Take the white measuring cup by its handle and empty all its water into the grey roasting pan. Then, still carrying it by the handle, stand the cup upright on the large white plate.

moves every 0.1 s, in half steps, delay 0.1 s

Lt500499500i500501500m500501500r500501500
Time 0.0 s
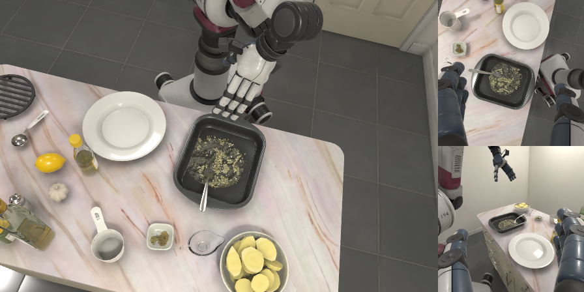C561 R423669472569507428428497431126t500425645i523574647m500574647r477574647e419635579 L527661377457590505505497600126t500576645i523426647m500426647r477426647e515606444

L495504495500498500500t500491500i500509500m500509500r500509500
L486508489502494502500t500488500i500512500m500512500r500512500
L471514479505488505500t500489500i500511500m500511500r500511500
L462520471507482507500t500491500i500511500m500511500r500511500
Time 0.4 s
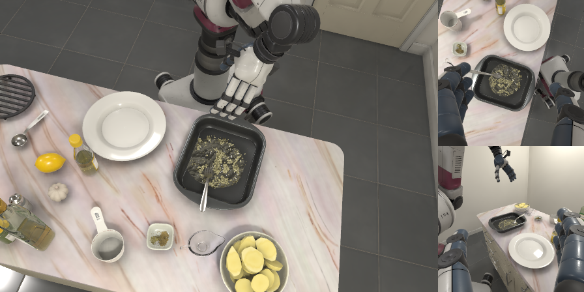C561 R423669472569507428428497431126t500425645i523574647m500574647r477574647e419635579 L524662375456590505502496600113t500566645i523436647m500436647r477436647e514607443

L454528464510476510500t500493500i500511500m500511500r500511500
L451534461513470512500t500494500i500511500m500511500r500511500e475524468
L449536459513468512500t500494500i500511500m500511500r500511500e475526468
L451536461513468514500t500493499i500511500m500511500r500511500e478524472
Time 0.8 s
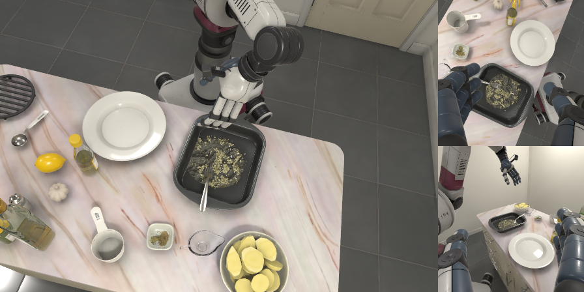C561 R424669472569507428428497431126t500425645i523574647m500574647r477574647e419635579 L515668368449586503484487598092t500558646i523449647m500449647r477449647e511610438

L454536464513468514500t500492499i500511500m500511500r500511500
L456536466515468513500t500491500i500511500m500511500r500511500
L459536467515468513500t500490500i500512500m500512500r500512500
L461536467515468515500t500490500i500512500m500512500r500512500
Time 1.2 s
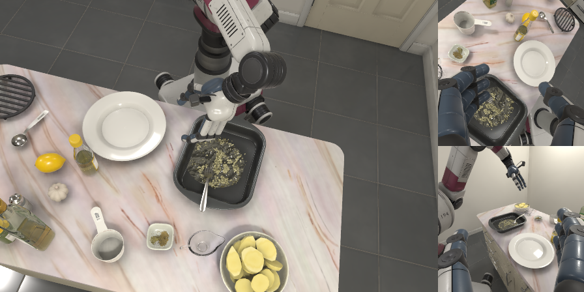C561 R423669472569507428428497431126t500425645i523574647m500574647r477574647e419635579 L504676360441581500464474590071t500550645i523462647m500462647r477462647e507615432

L463536469515468515500t500490500i500512500m500512500r500512500e486520478
L464534471515470515500t500491500i500507500m500507500r500507500e486522478
L464536473515470515500t500489500i500506500m500506500r500506500e488520480
L464538473515470515500t500488500i500504500m500504500r500504500e491518484
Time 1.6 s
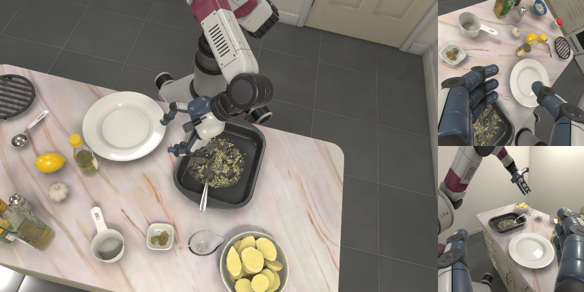C561 R423669472569507428428497431126t500425645i523574647m500574647r477574647e419635579 L496683353433574495449459576048t500539645i523474647m500474647r477474647e504619427

L464536473518470517500t500488500e492518481
L464536473518470517500t500498499
L464538473518470517500t500491497i500506498m500506498r500506498
L466540474518472517500t500495500i500501500m500501500r500501500
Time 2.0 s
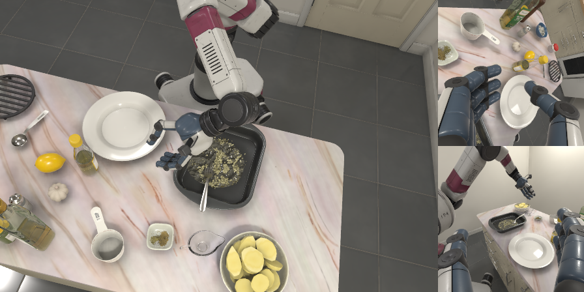C561 R423669472569507428428497431126t500425645i523574647m500574647r477574647e419635579 L488691347427567489440444557035t500530645i523477647m500477647r477477647e502624423

L466540472518472517500t500493499i500503499m500503499r500503499
L466542472518472519500t500487496i500506498m500506498r500506498e492524479
L464542473518474519500t500498500i500499500m500499500r500499500
L464544473518474519500t500502501i500497501m500497501r500497501
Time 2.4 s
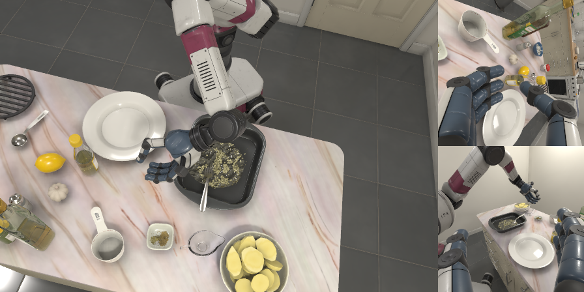C561 R423669472569507428428497431126t500425645i523574647m500574647r477574647e419635579 L481700341421559483439429536020t500520643i523483645m500483645r477483645e502628418

L464546473518474519500
L464550474518474521500e495530474
L462552473518474521500e495534473
L460556471518476521500i500499500m500499500r500499500e496538470
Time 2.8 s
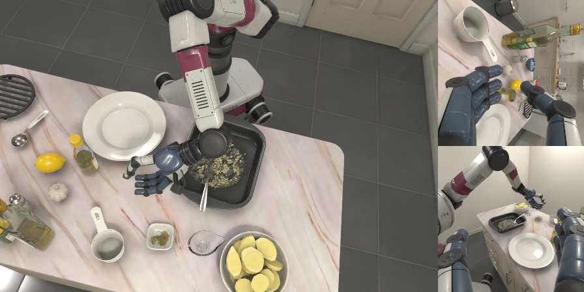C561 R424669472568507428428497431126t500425645i523574647m500574647r477574647e419635579 L472709335417551476445417514027t500523644i523479646m500479646r477479646e501633412

L460562471518476521500e499542465
L460568471518476521500e497548466
L462568475516480519500e499550465
L467566480514484518500e496554470
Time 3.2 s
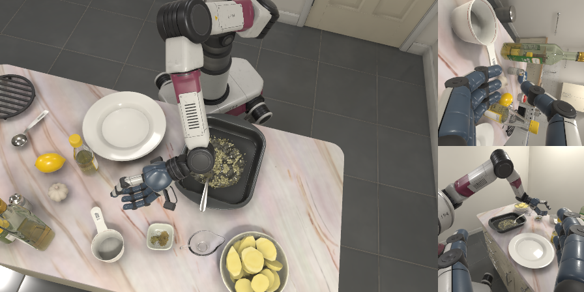C561 R424669472568507428427497431126t500425645i523574647m500574647r477574647e419635579 L463723329415542468458409493028t500524644i523478647m500478647r477478647e500642405

L475554485509488513500
L484540491
L491522496
hold
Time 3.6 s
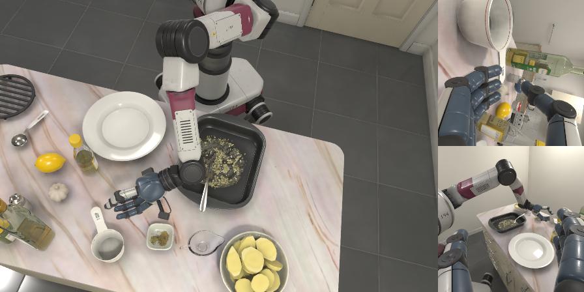C561 R423669472569507428428497431126t500425645i523574647m500574647r477574647e419635579 L459733326414537464466407485028t500524644i523478647m500478647r477478647e500652400

L500502500
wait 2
L498502498
L493506497
L487512494
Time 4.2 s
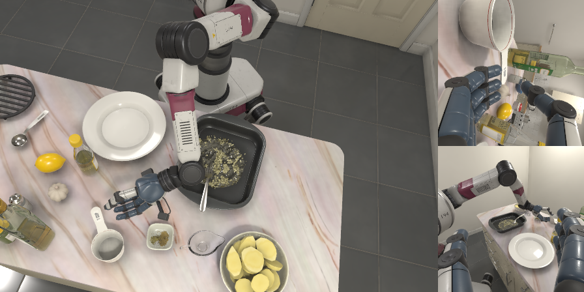C561 R423669472569507428428497431126t500425645i523574647m500574647r477574647e419635579 L458734326414537464465407486028t500524644i523478647m500478647r477478647e500653400

L482516491
L475522489
L469524486
L469524486
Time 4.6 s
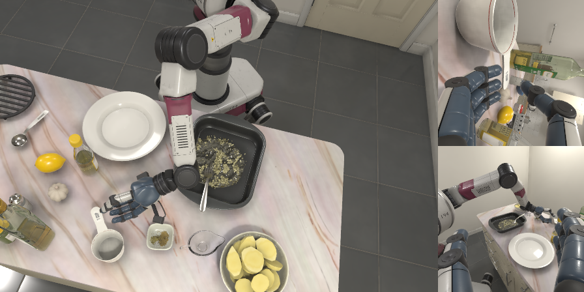C561 R423669472569507428428497431126t500425645i523574647m500574647r477574647e419635579 L454737324414537464465407486028t500524644i523478647m500478647r477478647e499657399

L471520487e491532496
L478514492e490522502
L485508495
L491504496500500500500
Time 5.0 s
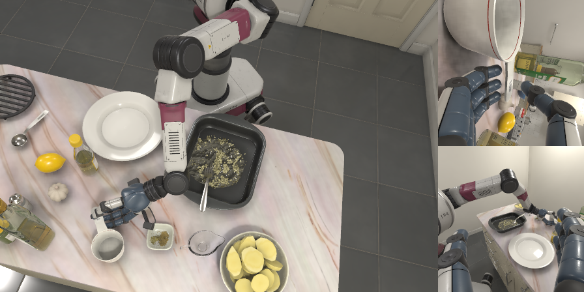C561 R423669472569507428428497431126t500425645i523574647m500574647r477574647e419635579 L448741322414538465465407486028t500524644i523478647m500478647r477478647e498663398

hold
hold
Li500501500m500501500r500501500
Lt500496500i500505500m500505500r500505500
hold
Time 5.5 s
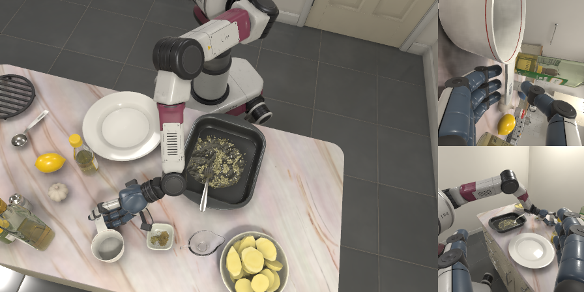C561 R423669472569507428428497431126t500425645i523574647m500574647r477574647e419635579 L447742321414538465465407486028t500524644i523478647m500478647r477478647e498664398

Li500505500m500505500r500505500
Lt500496500i500505500m500505500r500505500
Lt500496500i500505500m500505500r500505500
Li500505500m500505500r500505500
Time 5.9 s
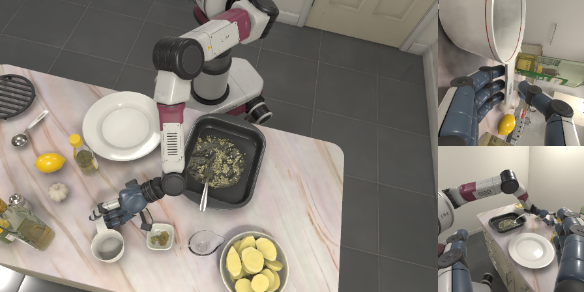C561 R423669472569507428428497431126t500425645i523574647m500574647r477574647e419635579 L447742321414538465465407486017t500519644i523485647m500485647r477485647e498663398

Lt500496500i500505500m500505500r500505500
Lt500496500i500505500m500505500r500505500
Li500505500m500505500r500505500
Lt500496501i500505500m500505500r500505500
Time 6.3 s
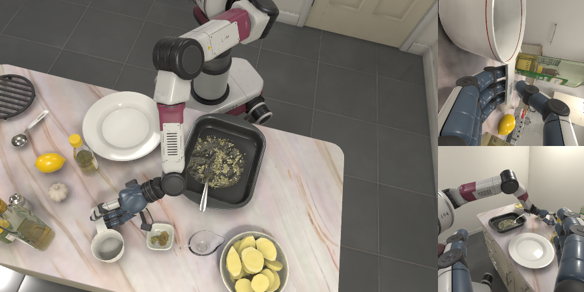C561 R423669472569507428428497431126t500425645i523574647m500574647r477574647e419635579 L447742321414538465465407486007t500515644i523490647m500490647r477490647e498663398

Lt500496501i500505500m500505500r500505500
Lt500496501
Lt500499499i500502499m500501499r500501499
Lt500487493i500508496m500507496r500507496
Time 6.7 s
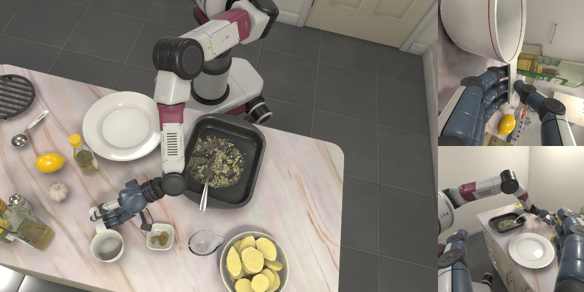C561 R423669472569507428428497431126t500425645i523574647m500574647r477574647e419635579 L447742321414538465465407486002t500513646i523493648m500493647r477494647e498664398

Lt500477486i500513493m500513493r500512493
Lt500471482i500517491m500516492r500515492
Lt500473483
hold
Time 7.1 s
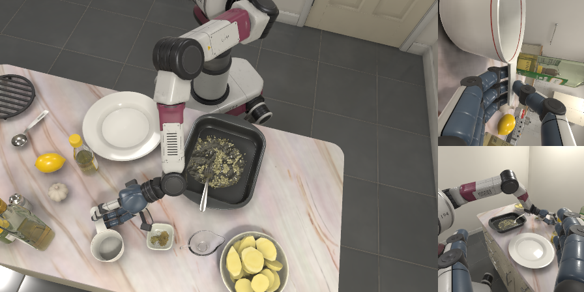C561 R423669472569507428428497431126t500425645i523574647m500574647r477574647e419635579 L447742321414537465465407486000t500510644i523494646m500495646r477495646e498664398

Lt500474484
hold
hold
L500496500498500500500
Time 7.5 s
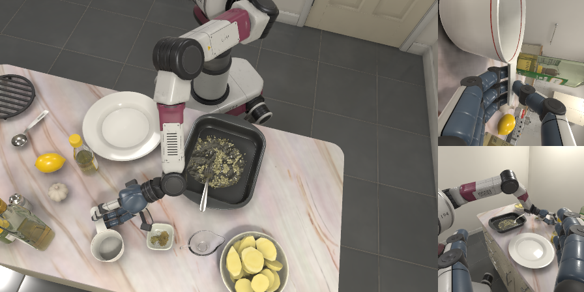C561 R423669472569507428428497431126t500425645i523574647m500574647r477574647e419635579 L447742321414537465465407486000t500510643i523494646m500495646r477495646e498664398

L502488502496500503500
L500482502493500505500
L500478502489500508500
L502470502487502509500
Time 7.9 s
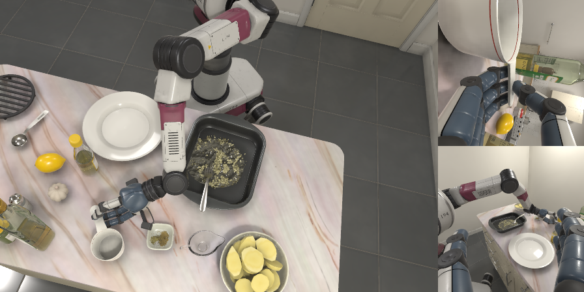C561 R423669472569507428428497431126t500425645i523574647m500574647r477574647e419635579 L447739321413532463469405490000t500510643i523494646m500495646r477496645e498662398

L507460503487502509500
L512446510489500506500e500464512
L520434518495500503500e498446521
L533432532498502500500i500518491r500513494e507436523
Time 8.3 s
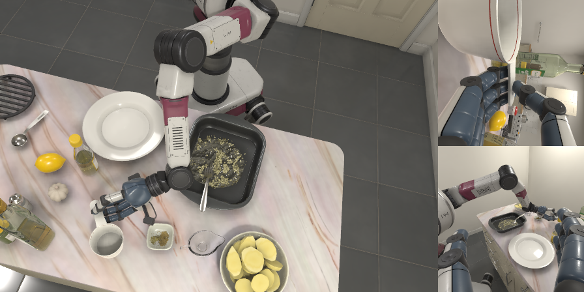C561 R423669472569507428428497431126t500425645i523574647m500574647r477574647e419635579 L449730323412526462473404496000t500510643i523494646m500495646r477496645e498658399

L550440545500506500500e513436522
L564456557500508500500e518444517
L569466562500510500500e521452512
L574476563500512500500e522464506
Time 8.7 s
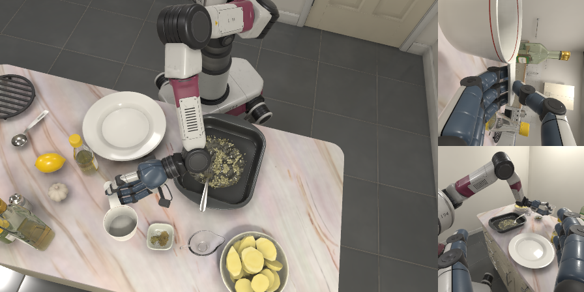C561 R423669472569507428428497431126t500425645i523574647m500574647r477574647e419635579 L461718333410526465473404497000t500510643i523494646m500495646r477496645e501644404

L574486565500512500500e519474502
L574492565500512500500e524480495
L576494564500514500500e525484491
L578496566500514500500e524492487
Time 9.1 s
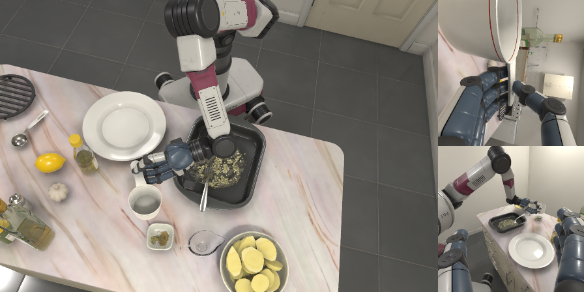C561 R423669472569507428428497431126t500425645i523574647m500574647r477574647e419635579 L477715346408526472473404499000t500510644i523494646m500495646r477496645e505637405

L578500564500514500500e545484479
L578502564500514500500e577472468
L578502564500516500500e589470468
L578502566500516500500e590476472
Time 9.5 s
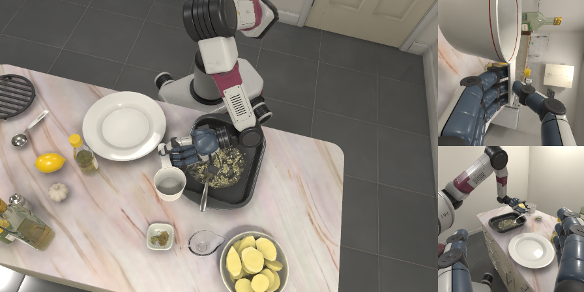C561 R423669472569507428428497431126t500425645i523574647m500574647r477574647e419635579 L493715360406526480473404502000t500510644i523494646m500495646r477496645e515633401

L576506564500516500500e593482473
L576508564500516500500e583490475
L578508564500516500500t500474485i500518490r500512495e582494480
L578508564500514500500e576500483
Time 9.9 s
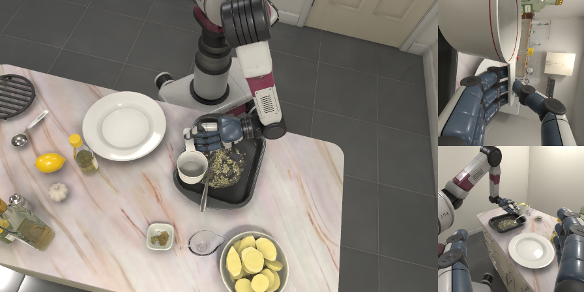C561 R423669472569507428428497431126t500425645i523574647m500574647r477574647e419635579 L509716374404525489474404505000t500510644i523494646m500495646r477496645e533629395

L578510564500514498500
L578512564500516498500
L578514564500516500500
L578516564500514500500e570520484
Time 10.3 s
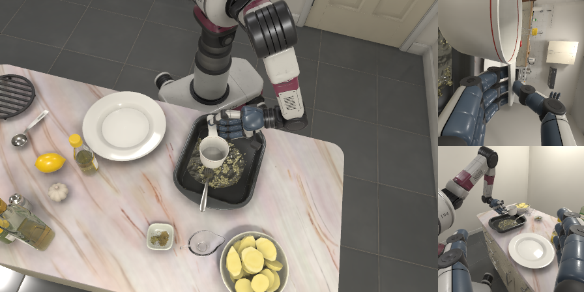C561 R423669472569507428428497431126t500425645i523574647m500574647r477574647e419635579 L526717387403526498474404507000t500510644i523494646m500495646r477496646e546630391

L578516562500514500500e571520486
L575516560500512500500e558528484
L569518558500512500500
L561518551500510500500
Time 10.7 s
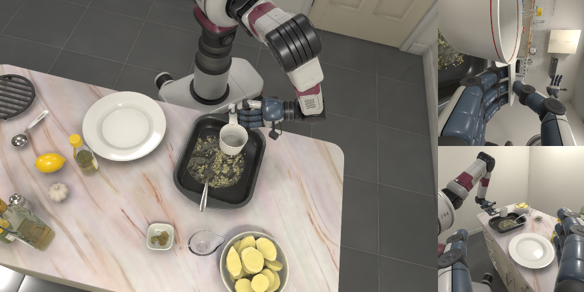C561 R423669472569507428428497431126t500425645i523574647m500574647r477574647e419635579 L542721400403526506475404509000t500510644i523494646m500495646r477496646e560635388

L554518544502508498500
L547518540500508498500
L537516533500506500500
L529512525500504500500
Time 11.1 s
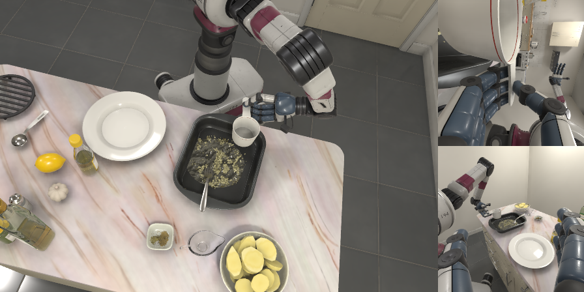C561 R423669472569507428428497431126t500425645i523574647m500574647r477574647e419635579 L552724409404526511475404510000t500510644i523494646m500495646r477496646e568642385

L522510518500504500500
L515506511
hold
hold
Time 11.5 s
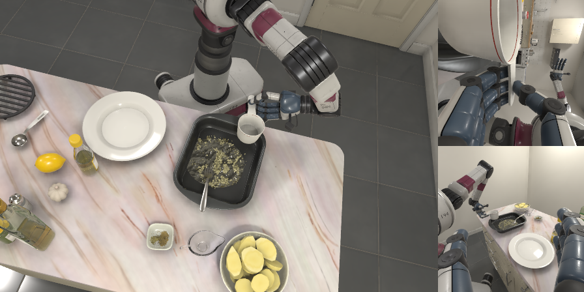C561 R423669472569507428428497431126t500425645i523574647m500574647r477574647e419635579 L557726412404525512476404510000t500510644i523494646m500495646r477496646e572646384

hold
L498494498503500495500
L495488497509502492500
L495480497516502489500
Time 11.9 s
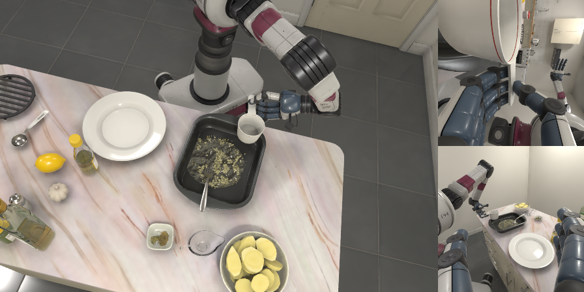C561 R424669472569507428428497431126t500425645i523574647m500574647r477574647e419635579 L556725412405528514473404507000t500510644i523494646m500495646r477496646e569645384

L495474495522500486500
L494470491525498483500
L492468489529500480500e438464514
L491470487529500480500e449458522
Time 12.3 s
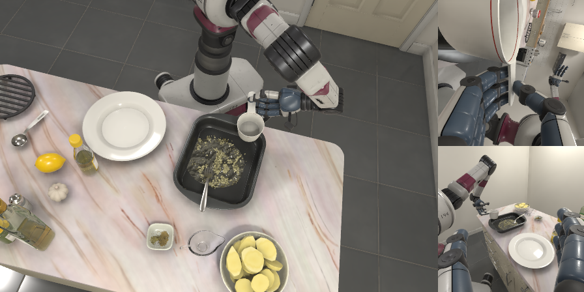C561 R424669472569507428428497431126t500425645i523574647m500574647r477574647e419635579 L555720411408536518463408493000t500510644i523494646m500495646r477496646e560640385

L491472487527500482500e460458526
L491476487526500485500e466464525
L491480485524500485500e463474520
L489482486523500483500e465476519
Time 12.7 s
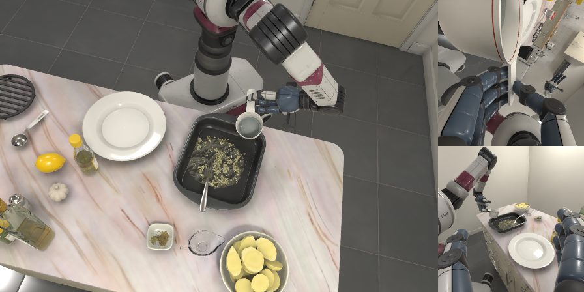C561 R423669472569507428428497431126t500425645i523574647m500574647r477574647e419635579 L553715408414543527450417475000t500510644i523494646m500495646r477496646e550632390

L489482484521500484500e469476520
L489484484522500486500e469484516
L488488482524500485500e473488516
L488488480524500485500e481484516
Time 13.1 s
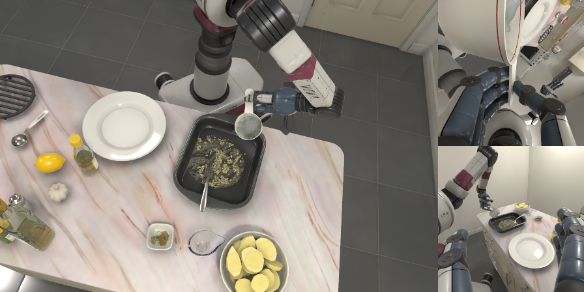C561 R424669472569507428428497431126t500425645i523574647m500574647r477574647e419635579 L551711405419548535441429462000t500510644i523494646m500495646r477496646e543628394

L488488480522498486500e487482517
L488490480521498484500e489484516
L486494478523500483500e482494510
L483496477523500483500e483498505
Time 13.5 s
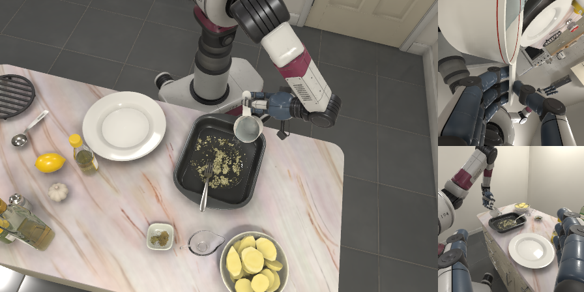C561 R424669472569507428428497431126t500425645i523574647m500574647r477574647e419635579 L548709400426551544433446449000t500510644i523495646m500495646r477496646e539625397

L483498477522500486500e491498504
L486498478522500486500t500474485i500517492m500515492r500514493e488504500
L485498476524498485500e489506498
L483502475523498483500e497504496
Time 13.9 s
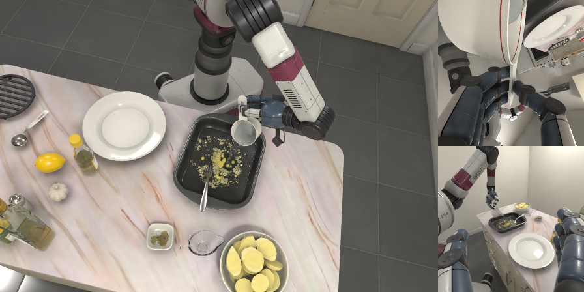C561 R424669472569507428428497431126t500425645i523574647m500574647r477574647e419635579 L545709396431551552428461443000t500510644i523495646m500495646r477496646e537625398

L483504475521500484500e505504495
L482506473523500483500e509506492
L480508471527500482500e510512488
L477512468529498480500e509520482
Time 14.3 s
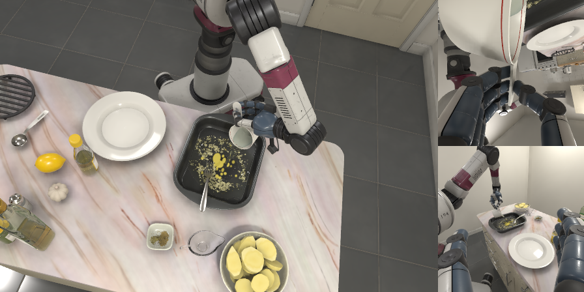C561 R424669472569507428428497431126t500425645i523574647m500574647r477574647e419635579 L541710391438549561424482437000t500510644i523495646m500495646r477496646e537626396

L477514466529498480500e508526478
L477512466531500480500e509528476
L477510466531500480500e511530475
L477508466531498480500e513532475
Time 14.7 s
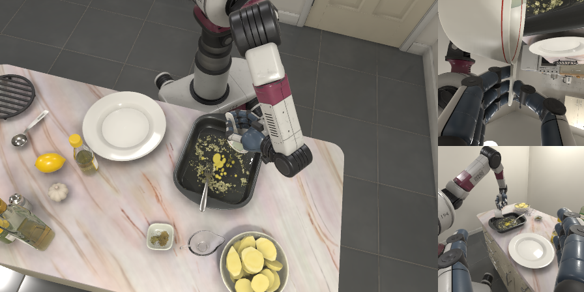C561 R423669472569507428428497431126t500425645i523574647m500574647r477574647e419635579 L537712384445543572423508437000t500510644i523496646m500495646r477496646e538631392

L479508467530498478500e515534475
L480510471529498480500e518534476
L483510475527498482500e518536476
L486510478522500486500e515532481
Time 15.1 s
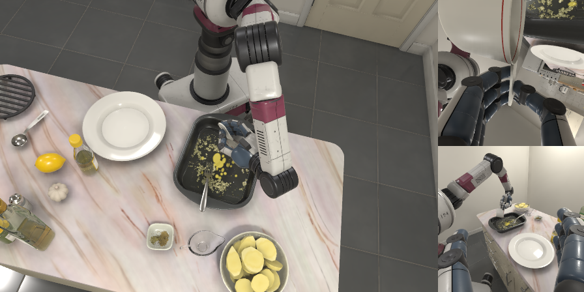C561 R423669472568507428427497431126t500425645i523574647m500574647r477574647e419635579 L532714377451534581427536441000t500510644i523496646m500495646r477496646e542641385

L489508484516500489500e511526486
L492504491511498492500e512516489
L497502495505498497500e513506495
Le509504496
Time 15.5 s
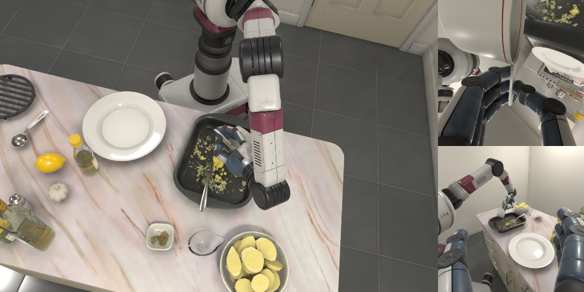C561 R423669472569507428428497431126t500425645i523574647m500574647r477574647e419635579 L530715375453530583430545445000t500510644i523496646m500495646r477496646e545644383

L500502500
hold
L500500500500500498500
hold
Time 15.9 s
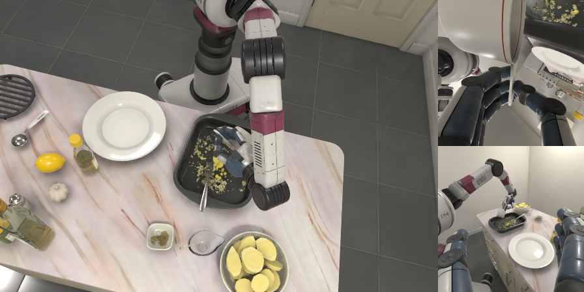C561 R423669472569507428428497431126t500425645i523574647m500574647r477574647e419635579 L530715374453529583430545445000t500510644i523496646m500495646r477496646e545645383

L500500500
hold
hold
hold
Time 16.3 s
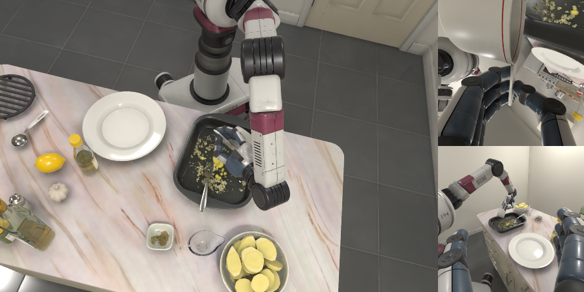C561 R423669472569507428428497431126t500425645i523574647m500574647r477574647e419635579 L530716374453530583430546445000t500510644i523496646m500495646r477496646e545644383

hold
hold
L500500500502500500500
hold
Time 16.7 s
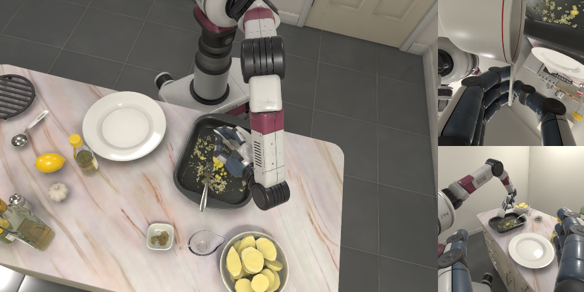C561 R423669472569507428428497431126t500425645i523574647m500574647r477574647e419635579 L530715375453530583430546445000t500510644i523496646m500495646r477496646e545644383

hold
hold
hold
hold
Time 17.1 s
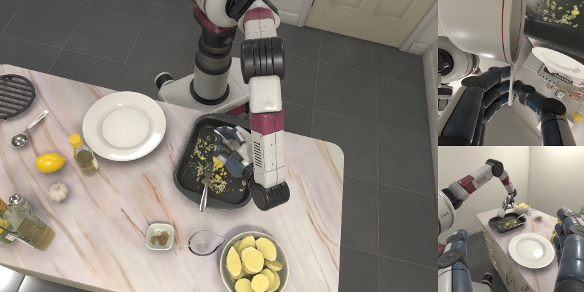C561 R423669472569507428428497431126t500425645i523574647m500574647r477574647e419635579 L530715375453529583430546445000t500510644i523496646m500495646r477496646e545645383

hold
hold
Li500515491m500514493r500515492
hold
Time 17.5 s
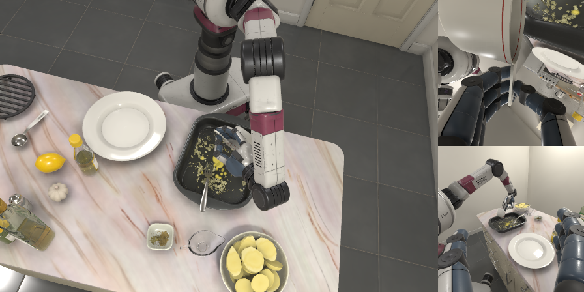C561 R423669472569507428428497431126t500425645i523574647m500574647r477574647e419635579 L530715375453529583430546445000t500510644i523496646m500495646r477496646e545645383

hold
hold
hold
hold
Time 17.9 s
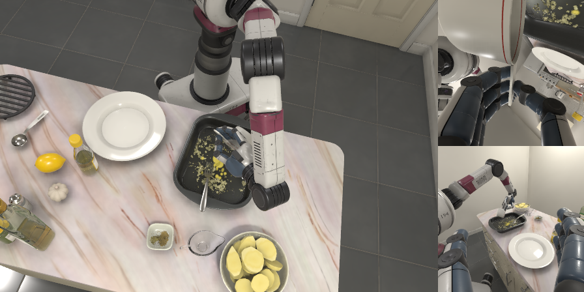C561 R423669472569507428428497431126t500425645i523574647m500574647r477574647e419635579 L530715375453529584430546445000t500510644i523496645m500495646r477496646e545645383

hold
hold
hold
hold
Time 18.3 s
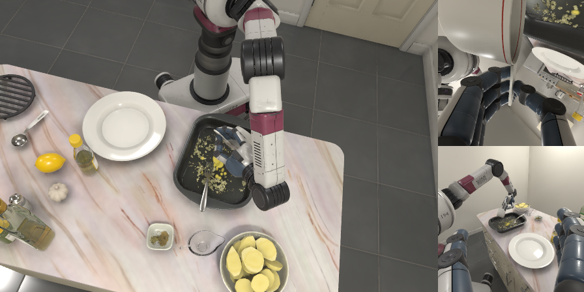C561 R423669472569507428428497431126t500425645i523574647m500574647r477574647e419635579 L530715375453529583430546445000t500510644i523496645m500495646r477496646e545645383

hold
hold
hold
hold
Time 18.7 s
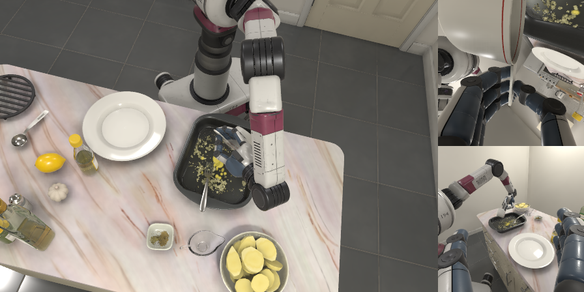C561 R423669472569507428428497431126t500425645i523574647m500574647r477574647e419635579 L530715375453529584430546445000t500510644i523496645m500495646r477496646e545645383

Li500515493
hold
hold
hold
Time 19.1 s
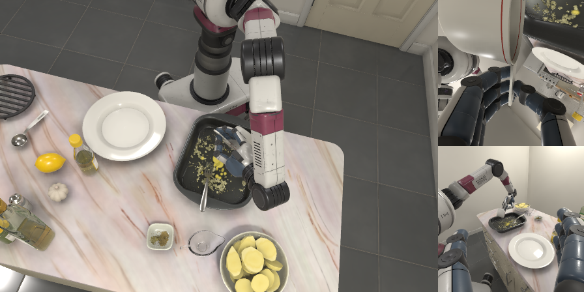C561 R423669472569507428428497431126t500425645i523574647m500574647r477574647e419635579 L530715375453529583430546445000t500510644i523495646m500495646r477496646e545645383

hold
hold
hold
hold
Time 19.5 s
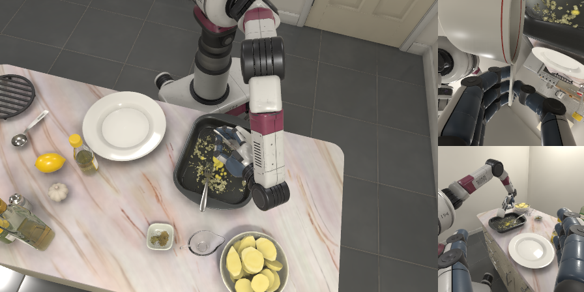C561 R423669472569507428428497431126t500425645i523574647m500574647r477574647e419635579 L530715375453529584430546445000t500510644i523495646m500495646r477496646e545645383

hold
hold
hold
hold
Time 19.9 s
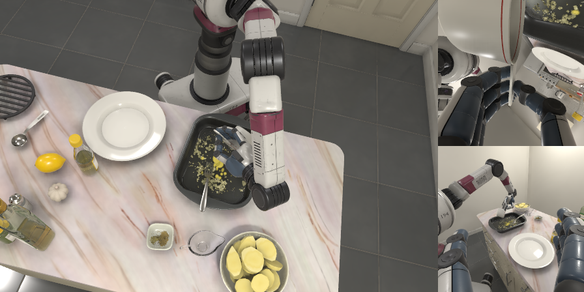C561 R423669472569507428428497431126t500425645i523574647m500574647r477574647e419635579 L530715375453529583430546445000t500510644i523495646m500495646r477496646e545645383

L505494503496500503500e515490503
L507488507491500508500e528476509
L509484513486500511500e540462517
L510480518480500514500e536452526
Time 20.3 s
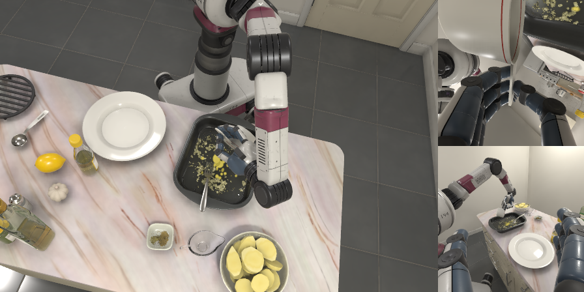C561 R423669472569507428428497431126t500425645i523574647m500574647r477574647e419635579 L531714375452531582429541443000t500510644i523495646m500495646r477496646e548642384

L511480526473500518500
L510478531469500520500e510442539
L507480535467502521500
L503484538469506520500
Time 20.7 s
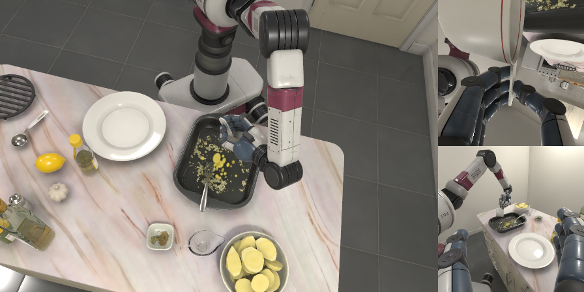C561 R423669472569507428428497431126t500425645i523574647m500574647r477574647e419635579 L533710381447539575425519437000t500510644i523495646m500495646r477496646e553631390

L500488539469510520500e491456538
L496490540472514522500e466464533
L491492538472516522500e455472529
L489496537474516524500e467476527
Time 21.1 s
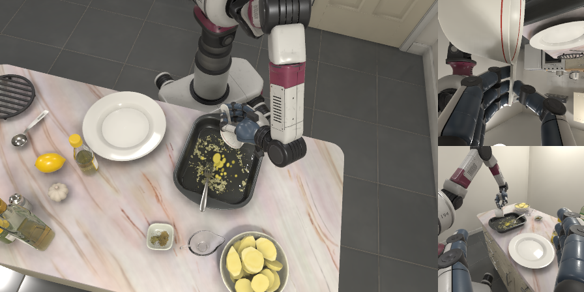C561 R423669472569507428428497431126t500425645i523574647m500574647r477574647e419635579 L532708390445547569419489443000t500510644i523495646m500495646r477496646e549620400

L487498535474516524500e470480524
L482500534474516525500e462484522
L476502533476516525500e465488517
L474506532476518525500e470494514
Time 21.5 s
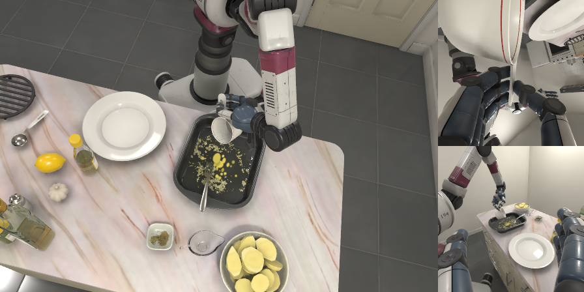C561 R424669472569507428428497431126t500425645i523574647m500574647r477574647e419635579 L529708397444550567417467455000t500510644i523495646m500495646r477496646e544617404

L471508530479518527500e476496511
L469508527481518528500e487498507
L464510523481518528500e482502504
L460512522481518528500e482504500
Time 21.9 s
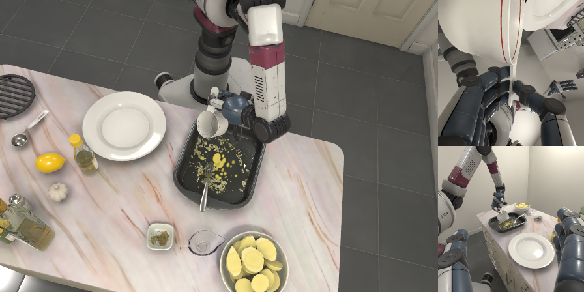C561 R423669472569507428428497431126t500425645i523574647m500574647r477574647e419635579 L523709403443548567421445472000t500510644i523495646m500495646r477496646e539616406

L455516521483518530500e495506495
L453516518485520529500
L448518514486520531500
L443520511486520531500
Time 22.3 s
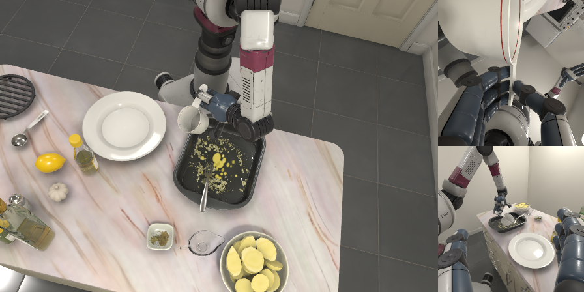C561 R423669472569507428428497431126t500425645i523574647m500574647r477574647e419635579 L513713408443544570432427491000t500510644i523495646m500495646r477496646e538618405

L439522510488518531500
L434524507490518531500
L432526505492520532500
L429528504492520532500
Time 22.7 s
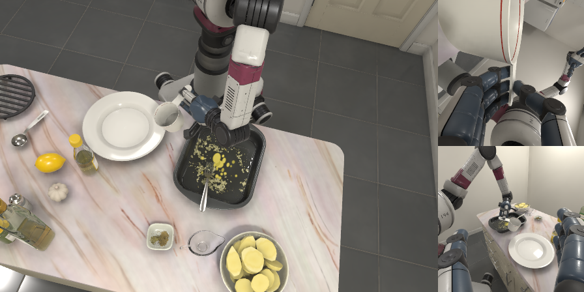C561 R423669472568507428428497431126t500425645i523574647m500574647r477574647e419635579 L500717410445536575451413506000t500510644i523495646m500495646r477496646e539623399

L425528501492520532500e491556457
L422530499494520532500e486560458
L424534497496522531500
L425538494498522529500
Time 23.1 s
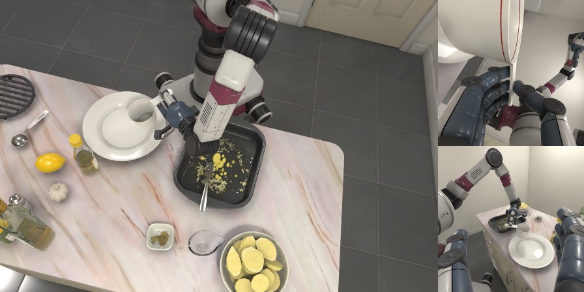C561 R424669472568507427427497431126t500425645i523574647m500574647r477574647e419635579 L484723411450527583474405516000t500510644i523495646m500495646r477496646e536634390

L431536491498520521500t500474484m500513494r500516491
L441532491498520513500
L462526493499516506500
L482522493500510502500
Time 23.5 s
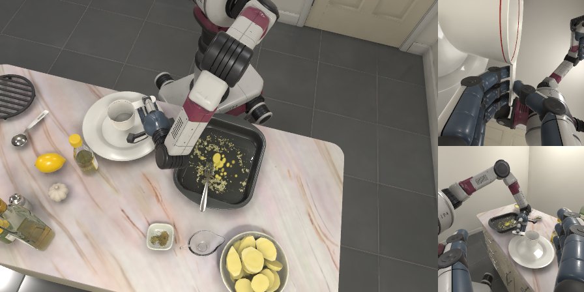C561 R423669472568507427427497431126t500425645i523574647m500574647r477574647e419635579 L470730409462521590491402519000t500510644i523495646m500495646r477496646e525649386

L495512495500506500500
hold
L500500500500498500500
hold
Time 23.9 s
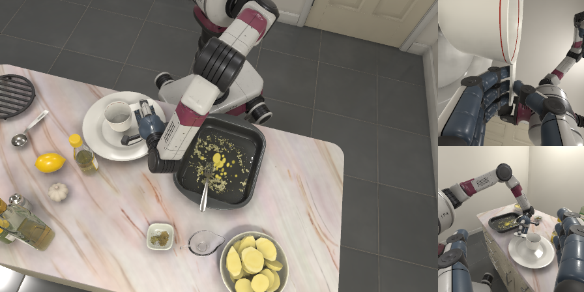C561 R423669472569507428428497431126t500425645i523574647m500574647r477574647e419635579 L469732409465521591492402520000t500510644i523495646m500495646r477496646e521654386

L500500500
hold
hold
hold
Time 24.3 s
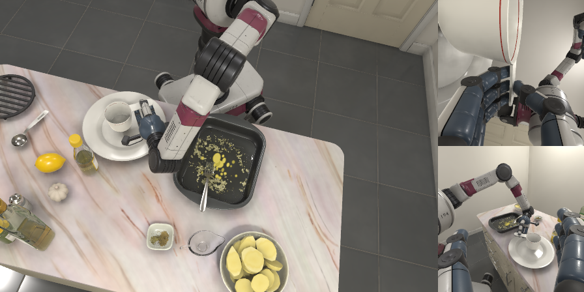C561 R423669472569507428428497431126t500425645i523574647m500574647r477574647e419635579 L469732409464521591492402519000t500510644i523495646m500495646r477496646e522654385

hold
hold
hold
hold
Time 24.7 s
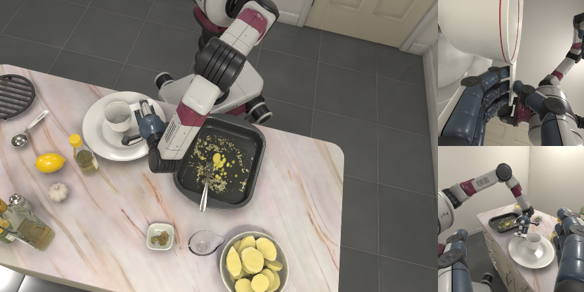C561 R423669472569507428428497431126t500425645i523574647m500574647r477574647e419635579 L469732409464521591492402519000t500510644i523495646m500495646r477496646e522654385

hold
Li500516492r500515492
hold
hold
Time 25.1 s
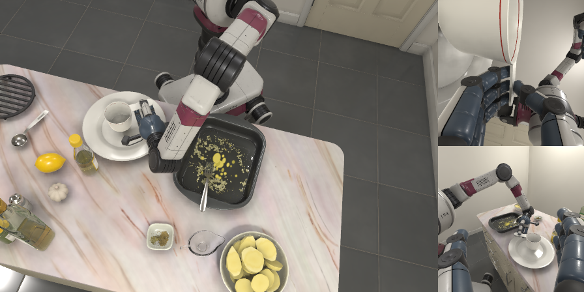C561 R423669472569507428428497431126t500425645i523574647m500574647r477574647e419635579 L469732409464521591492402519000t500510644i523495646m500495646r477496646e522654385

hold
hold
hold
hold
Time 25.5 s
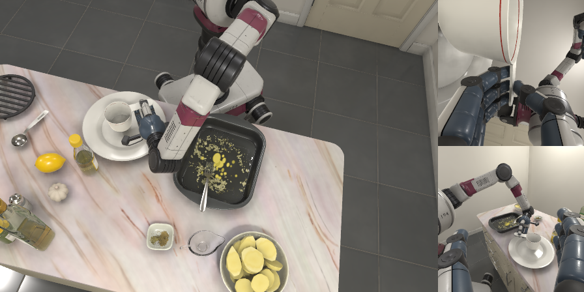C561 R423669472569507428428497431126t500425645i523574647m500574647r477574647e419635579 L469732409464521591492402519000t500510644i523495646m500495646r477496646e522654385

hold
hold
hold
hold
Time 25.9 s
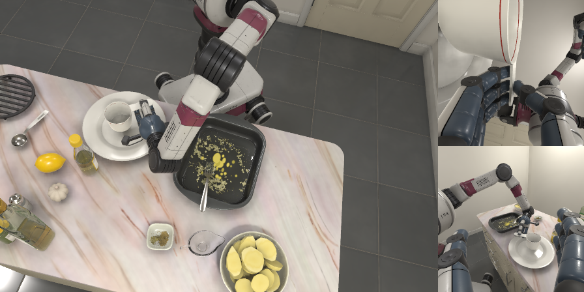C561 R423669472569507428428497431126t500425645i523574647m500574647r477574647e419635579 L469732409464521591492402519000t500510644i523495646m500495646r477496646e522654385

hold
hold
hold
hold
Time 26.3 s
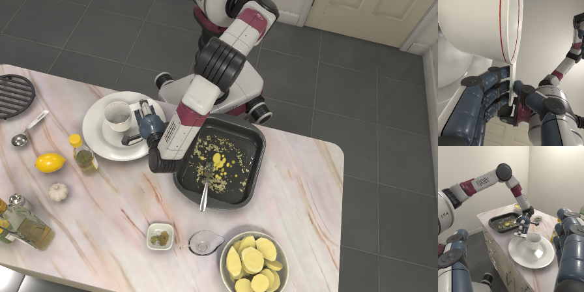C561 R423669472569507428428497431126t500425645i523574647m500574647r477574647e419635579 L469732409464521591492402519000t500510644i523495646m500495646r477496646e522654385

hold
hold
hold
hold
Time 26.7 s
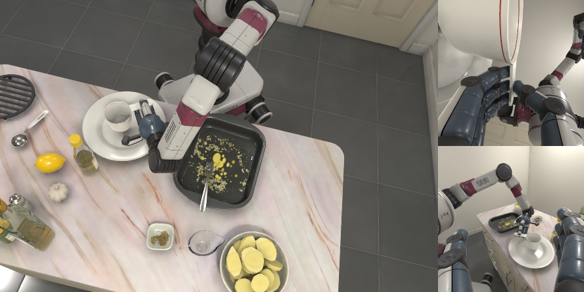C561 R423669472569507428428497431126t500425645i523574647m500574647r477574647e419635579 L469732409464521591492402519000t500510644i523495646m500495646r477496646e522654385

hold
hold
hold
hold
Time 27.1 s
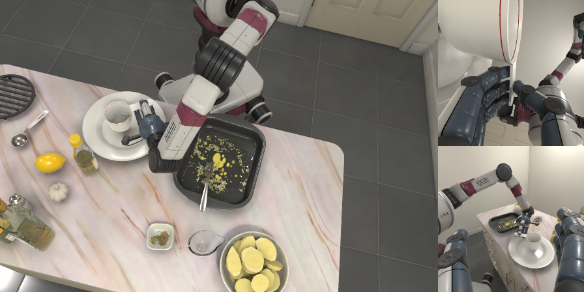C561 R423669472569507428428497431126t500425645i523574647m500574647r477574647e419635579 L469732409464521591492402519000t500510644i523495646m500495646r477496646e522654385

hold
hold
hold
hold
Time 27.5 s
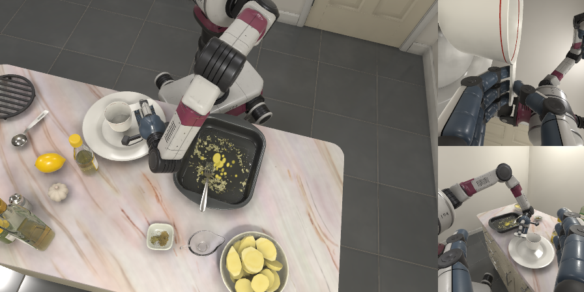C561 R423669472569507428428497431126t500425645i523574647m500574647r477574647e419635579 L469732409464521591492402519000t500510644i523495646m500495646r477496646e522654385

hold
hold
hold
hold
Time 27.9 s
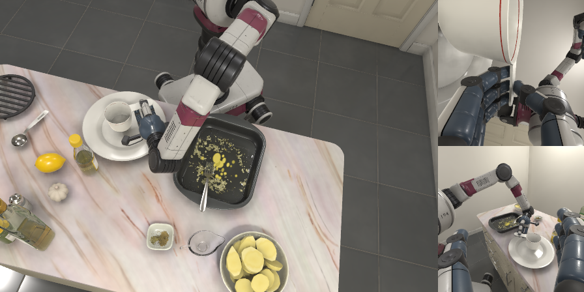C561 R423669472569507428428497431126t500425645i523574647m500574647r477574647e419635579 L469732409464521591492402519000t500510644i523495646m500495646r477496646e522654385

hold
hold
hold
hold
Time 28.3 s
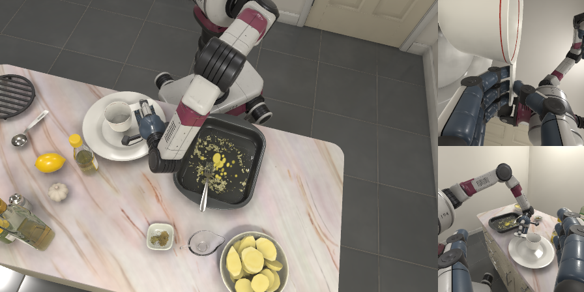C561 R423669472569507428428497431126t500425645i523574647m500574647r477574647e419635579 L469732409464521591492402519000t500510644i523495646m500495646r477496646e522654385

hold
hold
hold
hold
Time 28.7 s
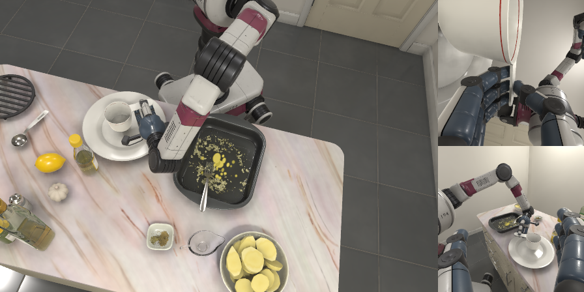C561 R423669472569507428428497431126t500425645i523574647m500574647r477574647e419635579 L469732409464521591492402519000t500510644i523495646m500495646r477496646e522654385

hold
hold
hold
hold
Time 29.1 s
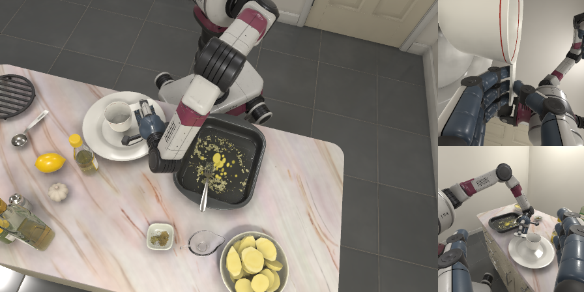C561 R423669472569507428428497431126t500425645i523574647m500574647r477574647e419635579 L469732409464521591492402519000t500510644i523495646m500495646r477496646e522654385

hold
hold
hold
Li500517491r500514493
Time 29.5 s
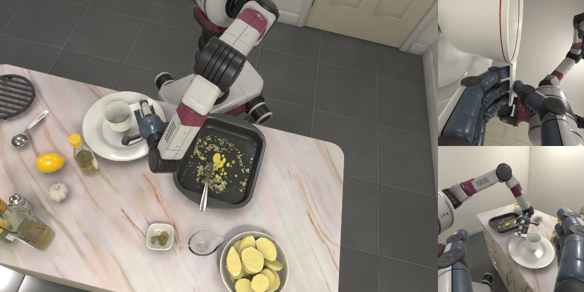C561 R423669472569507428428497431126t500425645i523574647m500574647r477574647e419635579 L469732409464521591492402519000t500510644i523495646m500495646r477496646e522654385

hold
hold
hold
hold
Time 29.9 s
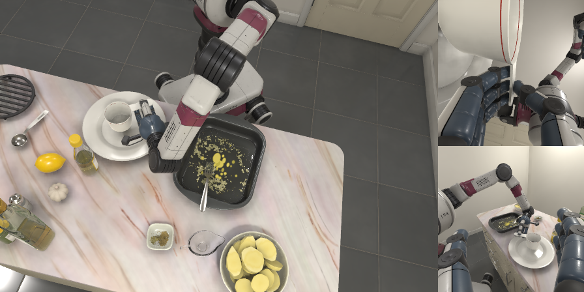C561 R423669472569507428428497431126t500425645i523574647m500574647r477574647e419635579 L469732409464521591492402519000t500510644i523495646m500495646r477496646e522654385

L500504500
L500506498
L500512498
L500516500
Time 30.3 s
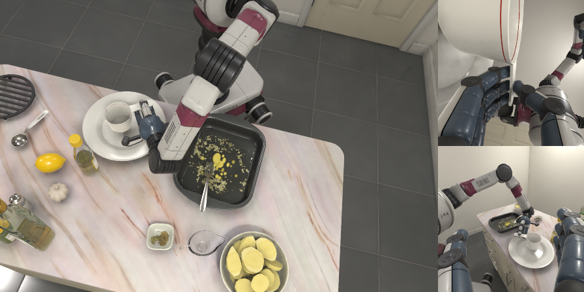C561 R423669472569507428428497431126t500425645i523574647m500574647r477574647e419635579 L469733409464521591492402519000t500510644i523495646m500495646r477496646e521654385

L500522500498500500500
L500524498
L500522498
L500520500
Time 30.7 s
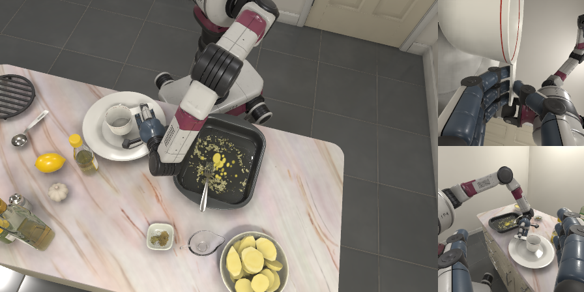C561 R423669472569507428428497431126t500425645i523574647m500574647r477574647e419635579 L469738408464522591492402520000t500510644i523495646m500495646r477496646e520657385

L500514500
L500510500
hold
hold
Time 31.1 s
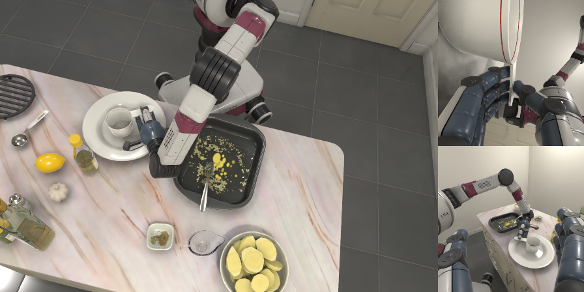C561 R423669472569507428428497431126t500425645i523574647m500574647r477574647e419635579 L469741408464522591492402520000t500510644i523495646m500495646r477496646e520660384

hold
hold
hold
hold
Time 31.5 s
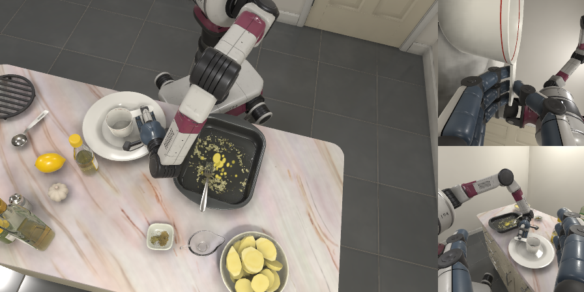C561 R423669472569507428428497431126t500425645i523574647m500574647r477574647e419635579 L469741408464522591492402520000t500510644i523495646m500495646r477496646e520660384

hold
Lt500481490i500512494m500509496r500510495
Lt500494498i500504499m500503499r500503499
Lt500501500i500499500m500499500r500499500
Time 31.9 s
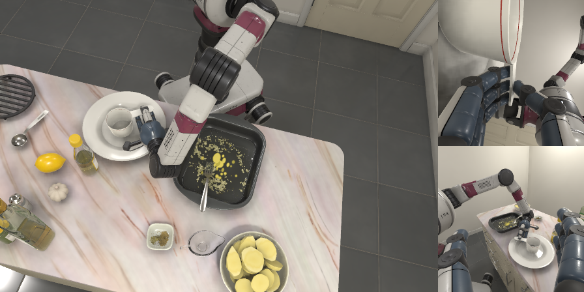C561 R423669472569507428428497431126t500425645i523574647m500574647r477574647e419635579 L469741408464522591492402520000t500510644i523495646m500495646r477496646e520660384

Lt500502500i500498500m500498500r500498500
Lt500503500i500497500m500497500r500497500
Lt500504500i500495500m500495500r500495500
Lt500510500i500488500m500489500r500488500
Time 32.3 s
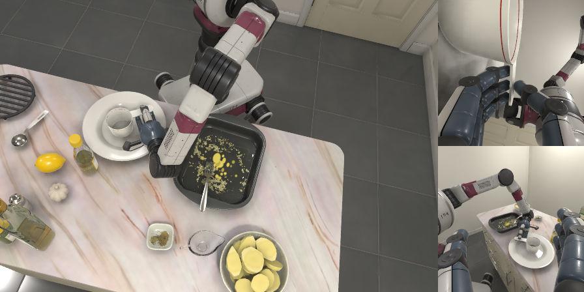C561 R423669472569507428428497431126t500425645i523574647m500574647r477574647e419635579 L469741408464522591492402520004t500513644i523492647m500492646r477493646e520660384

Lt500507500i500490500m500490500
Lt500504500
hold
L500500498t500502500i500497500m500496500r500496500
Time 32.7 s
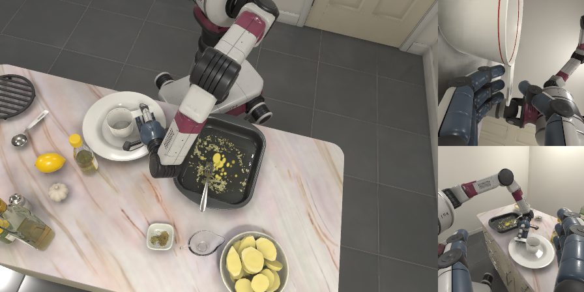C561 R423669472569507428428497431126t500425645i523574647m500574647r477574647e419635579 L469741408464522591492402520020t500520645i523482647m500482646r477482646e520660384

L502498491
L509494482
L514488469
L517478460t500506500i500495500m500495500r500495500
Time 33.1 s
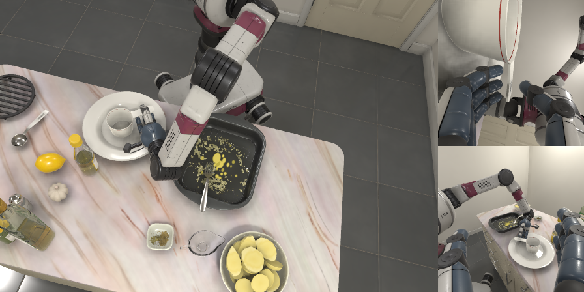C561 R423669472569507428428497431126t500425645i523574647m500574647r477574647e419635579 L470740406464522591492402520025t500522645i523480647m500479646r477479646e520660384

L519462451496500499500t500514500i500486500m500487500r500487500e516476501
L522446449489500496500t500521500i500479500m500479500r500479500e518456507
L521434451482500493500t500526500i500474500m500474500r500474500
L518428456478500490500t500527500i500474500m500474500r500474500
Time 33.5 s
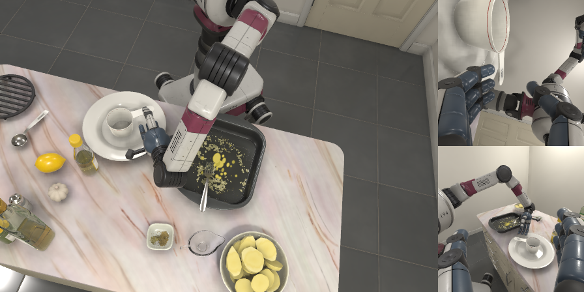C561 R424669472569507428428497431126t500425645i523574647m500574647r477574647e419634579 L474731395464528589490404526054t500536645i523464647m500464647r477464647e524655384

L515422460476500491500
L515424464478502490500
L512434469482502491500
L509448476487500494500
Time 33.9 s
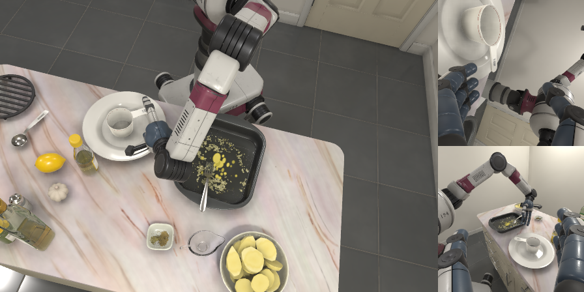C561 R424669472569507428428497431126t500425645i523574647m500574647r477574647e419635579 L478714386467546582483411543098t500558645i523443647m500443647r477443647e529637391

L507462482491500496500
L506474489493500497500
L503488495
L500496498
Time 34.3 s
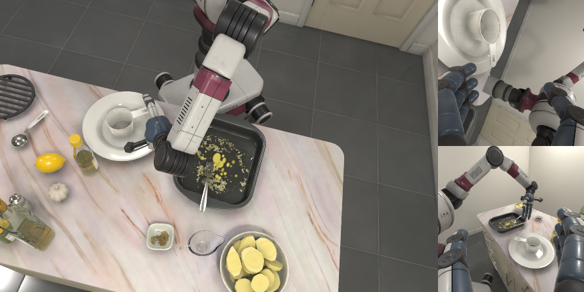C561 R423669472569507428428497431126t500425645i523574647m500574647r477574647e419635579 L479708383468551580481414547099t500559645i523442647m500443647r477442647e530633393

hold
hold
hold
hold
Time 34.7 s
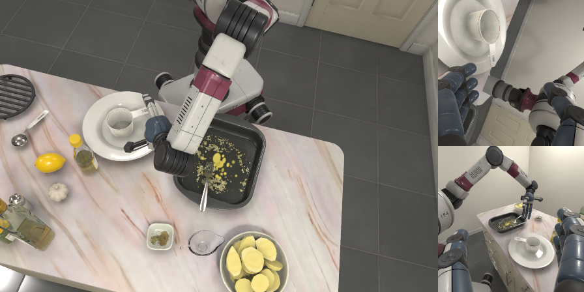C561 R423669472569507428428497431126t500425645i523574647m500574647r477574647e419635579 L479708383468551580481414547099t500559645i523442647m500443647r477442647e530633393

hold
hold
hold
hold
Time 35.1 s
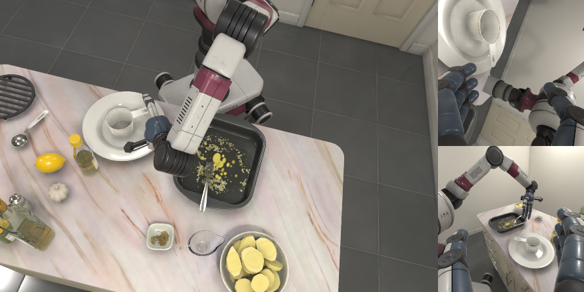C561 R423669472569507428428497431126t500425645i523574647m500574647r477574647e419635579 L479708383468551580481414547099t500559645i523442647m500443647r477442647e530633393

hold
hold
hold
hold
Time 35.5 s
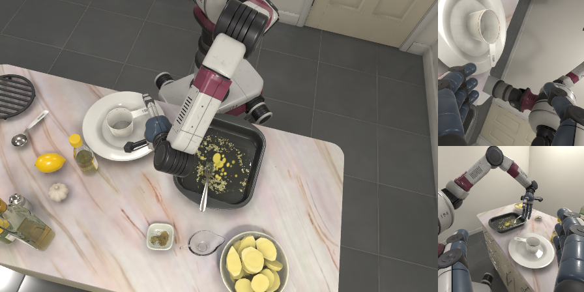C561 R423669472569507428428497431126t500425645i523574647m500574647r477574647e419635579 L479708383468551580481414547099t500559645i523442647m500443647r477442647e530633393

hold
hold
hold
hold
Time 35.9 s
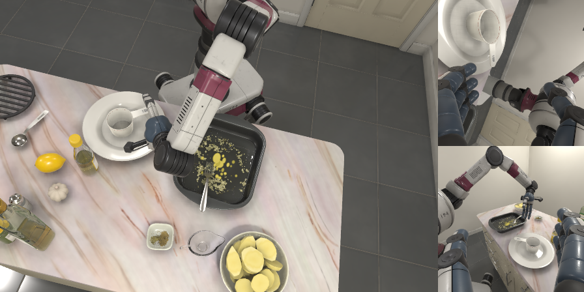C561 R423669472569507428428497431126t500425645i523574647m500574647r477574647e419635579 L479708383468551580481414547099t500559645i523442647m500443647r477442647e531633393

hold
hold
hold
hold
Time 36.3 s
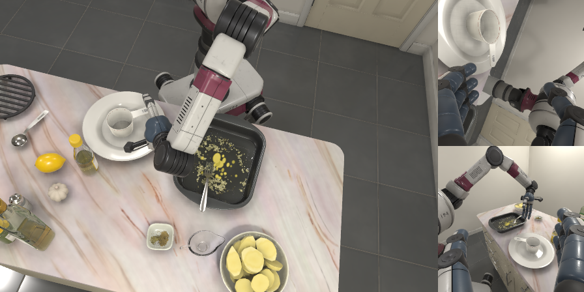C561 R423669472569507428428497431126t500425645i523574647m500574647r477574647e419635579 L479708383468551580481414547099t500559645i523442647m500443647r477442647e531633393

done
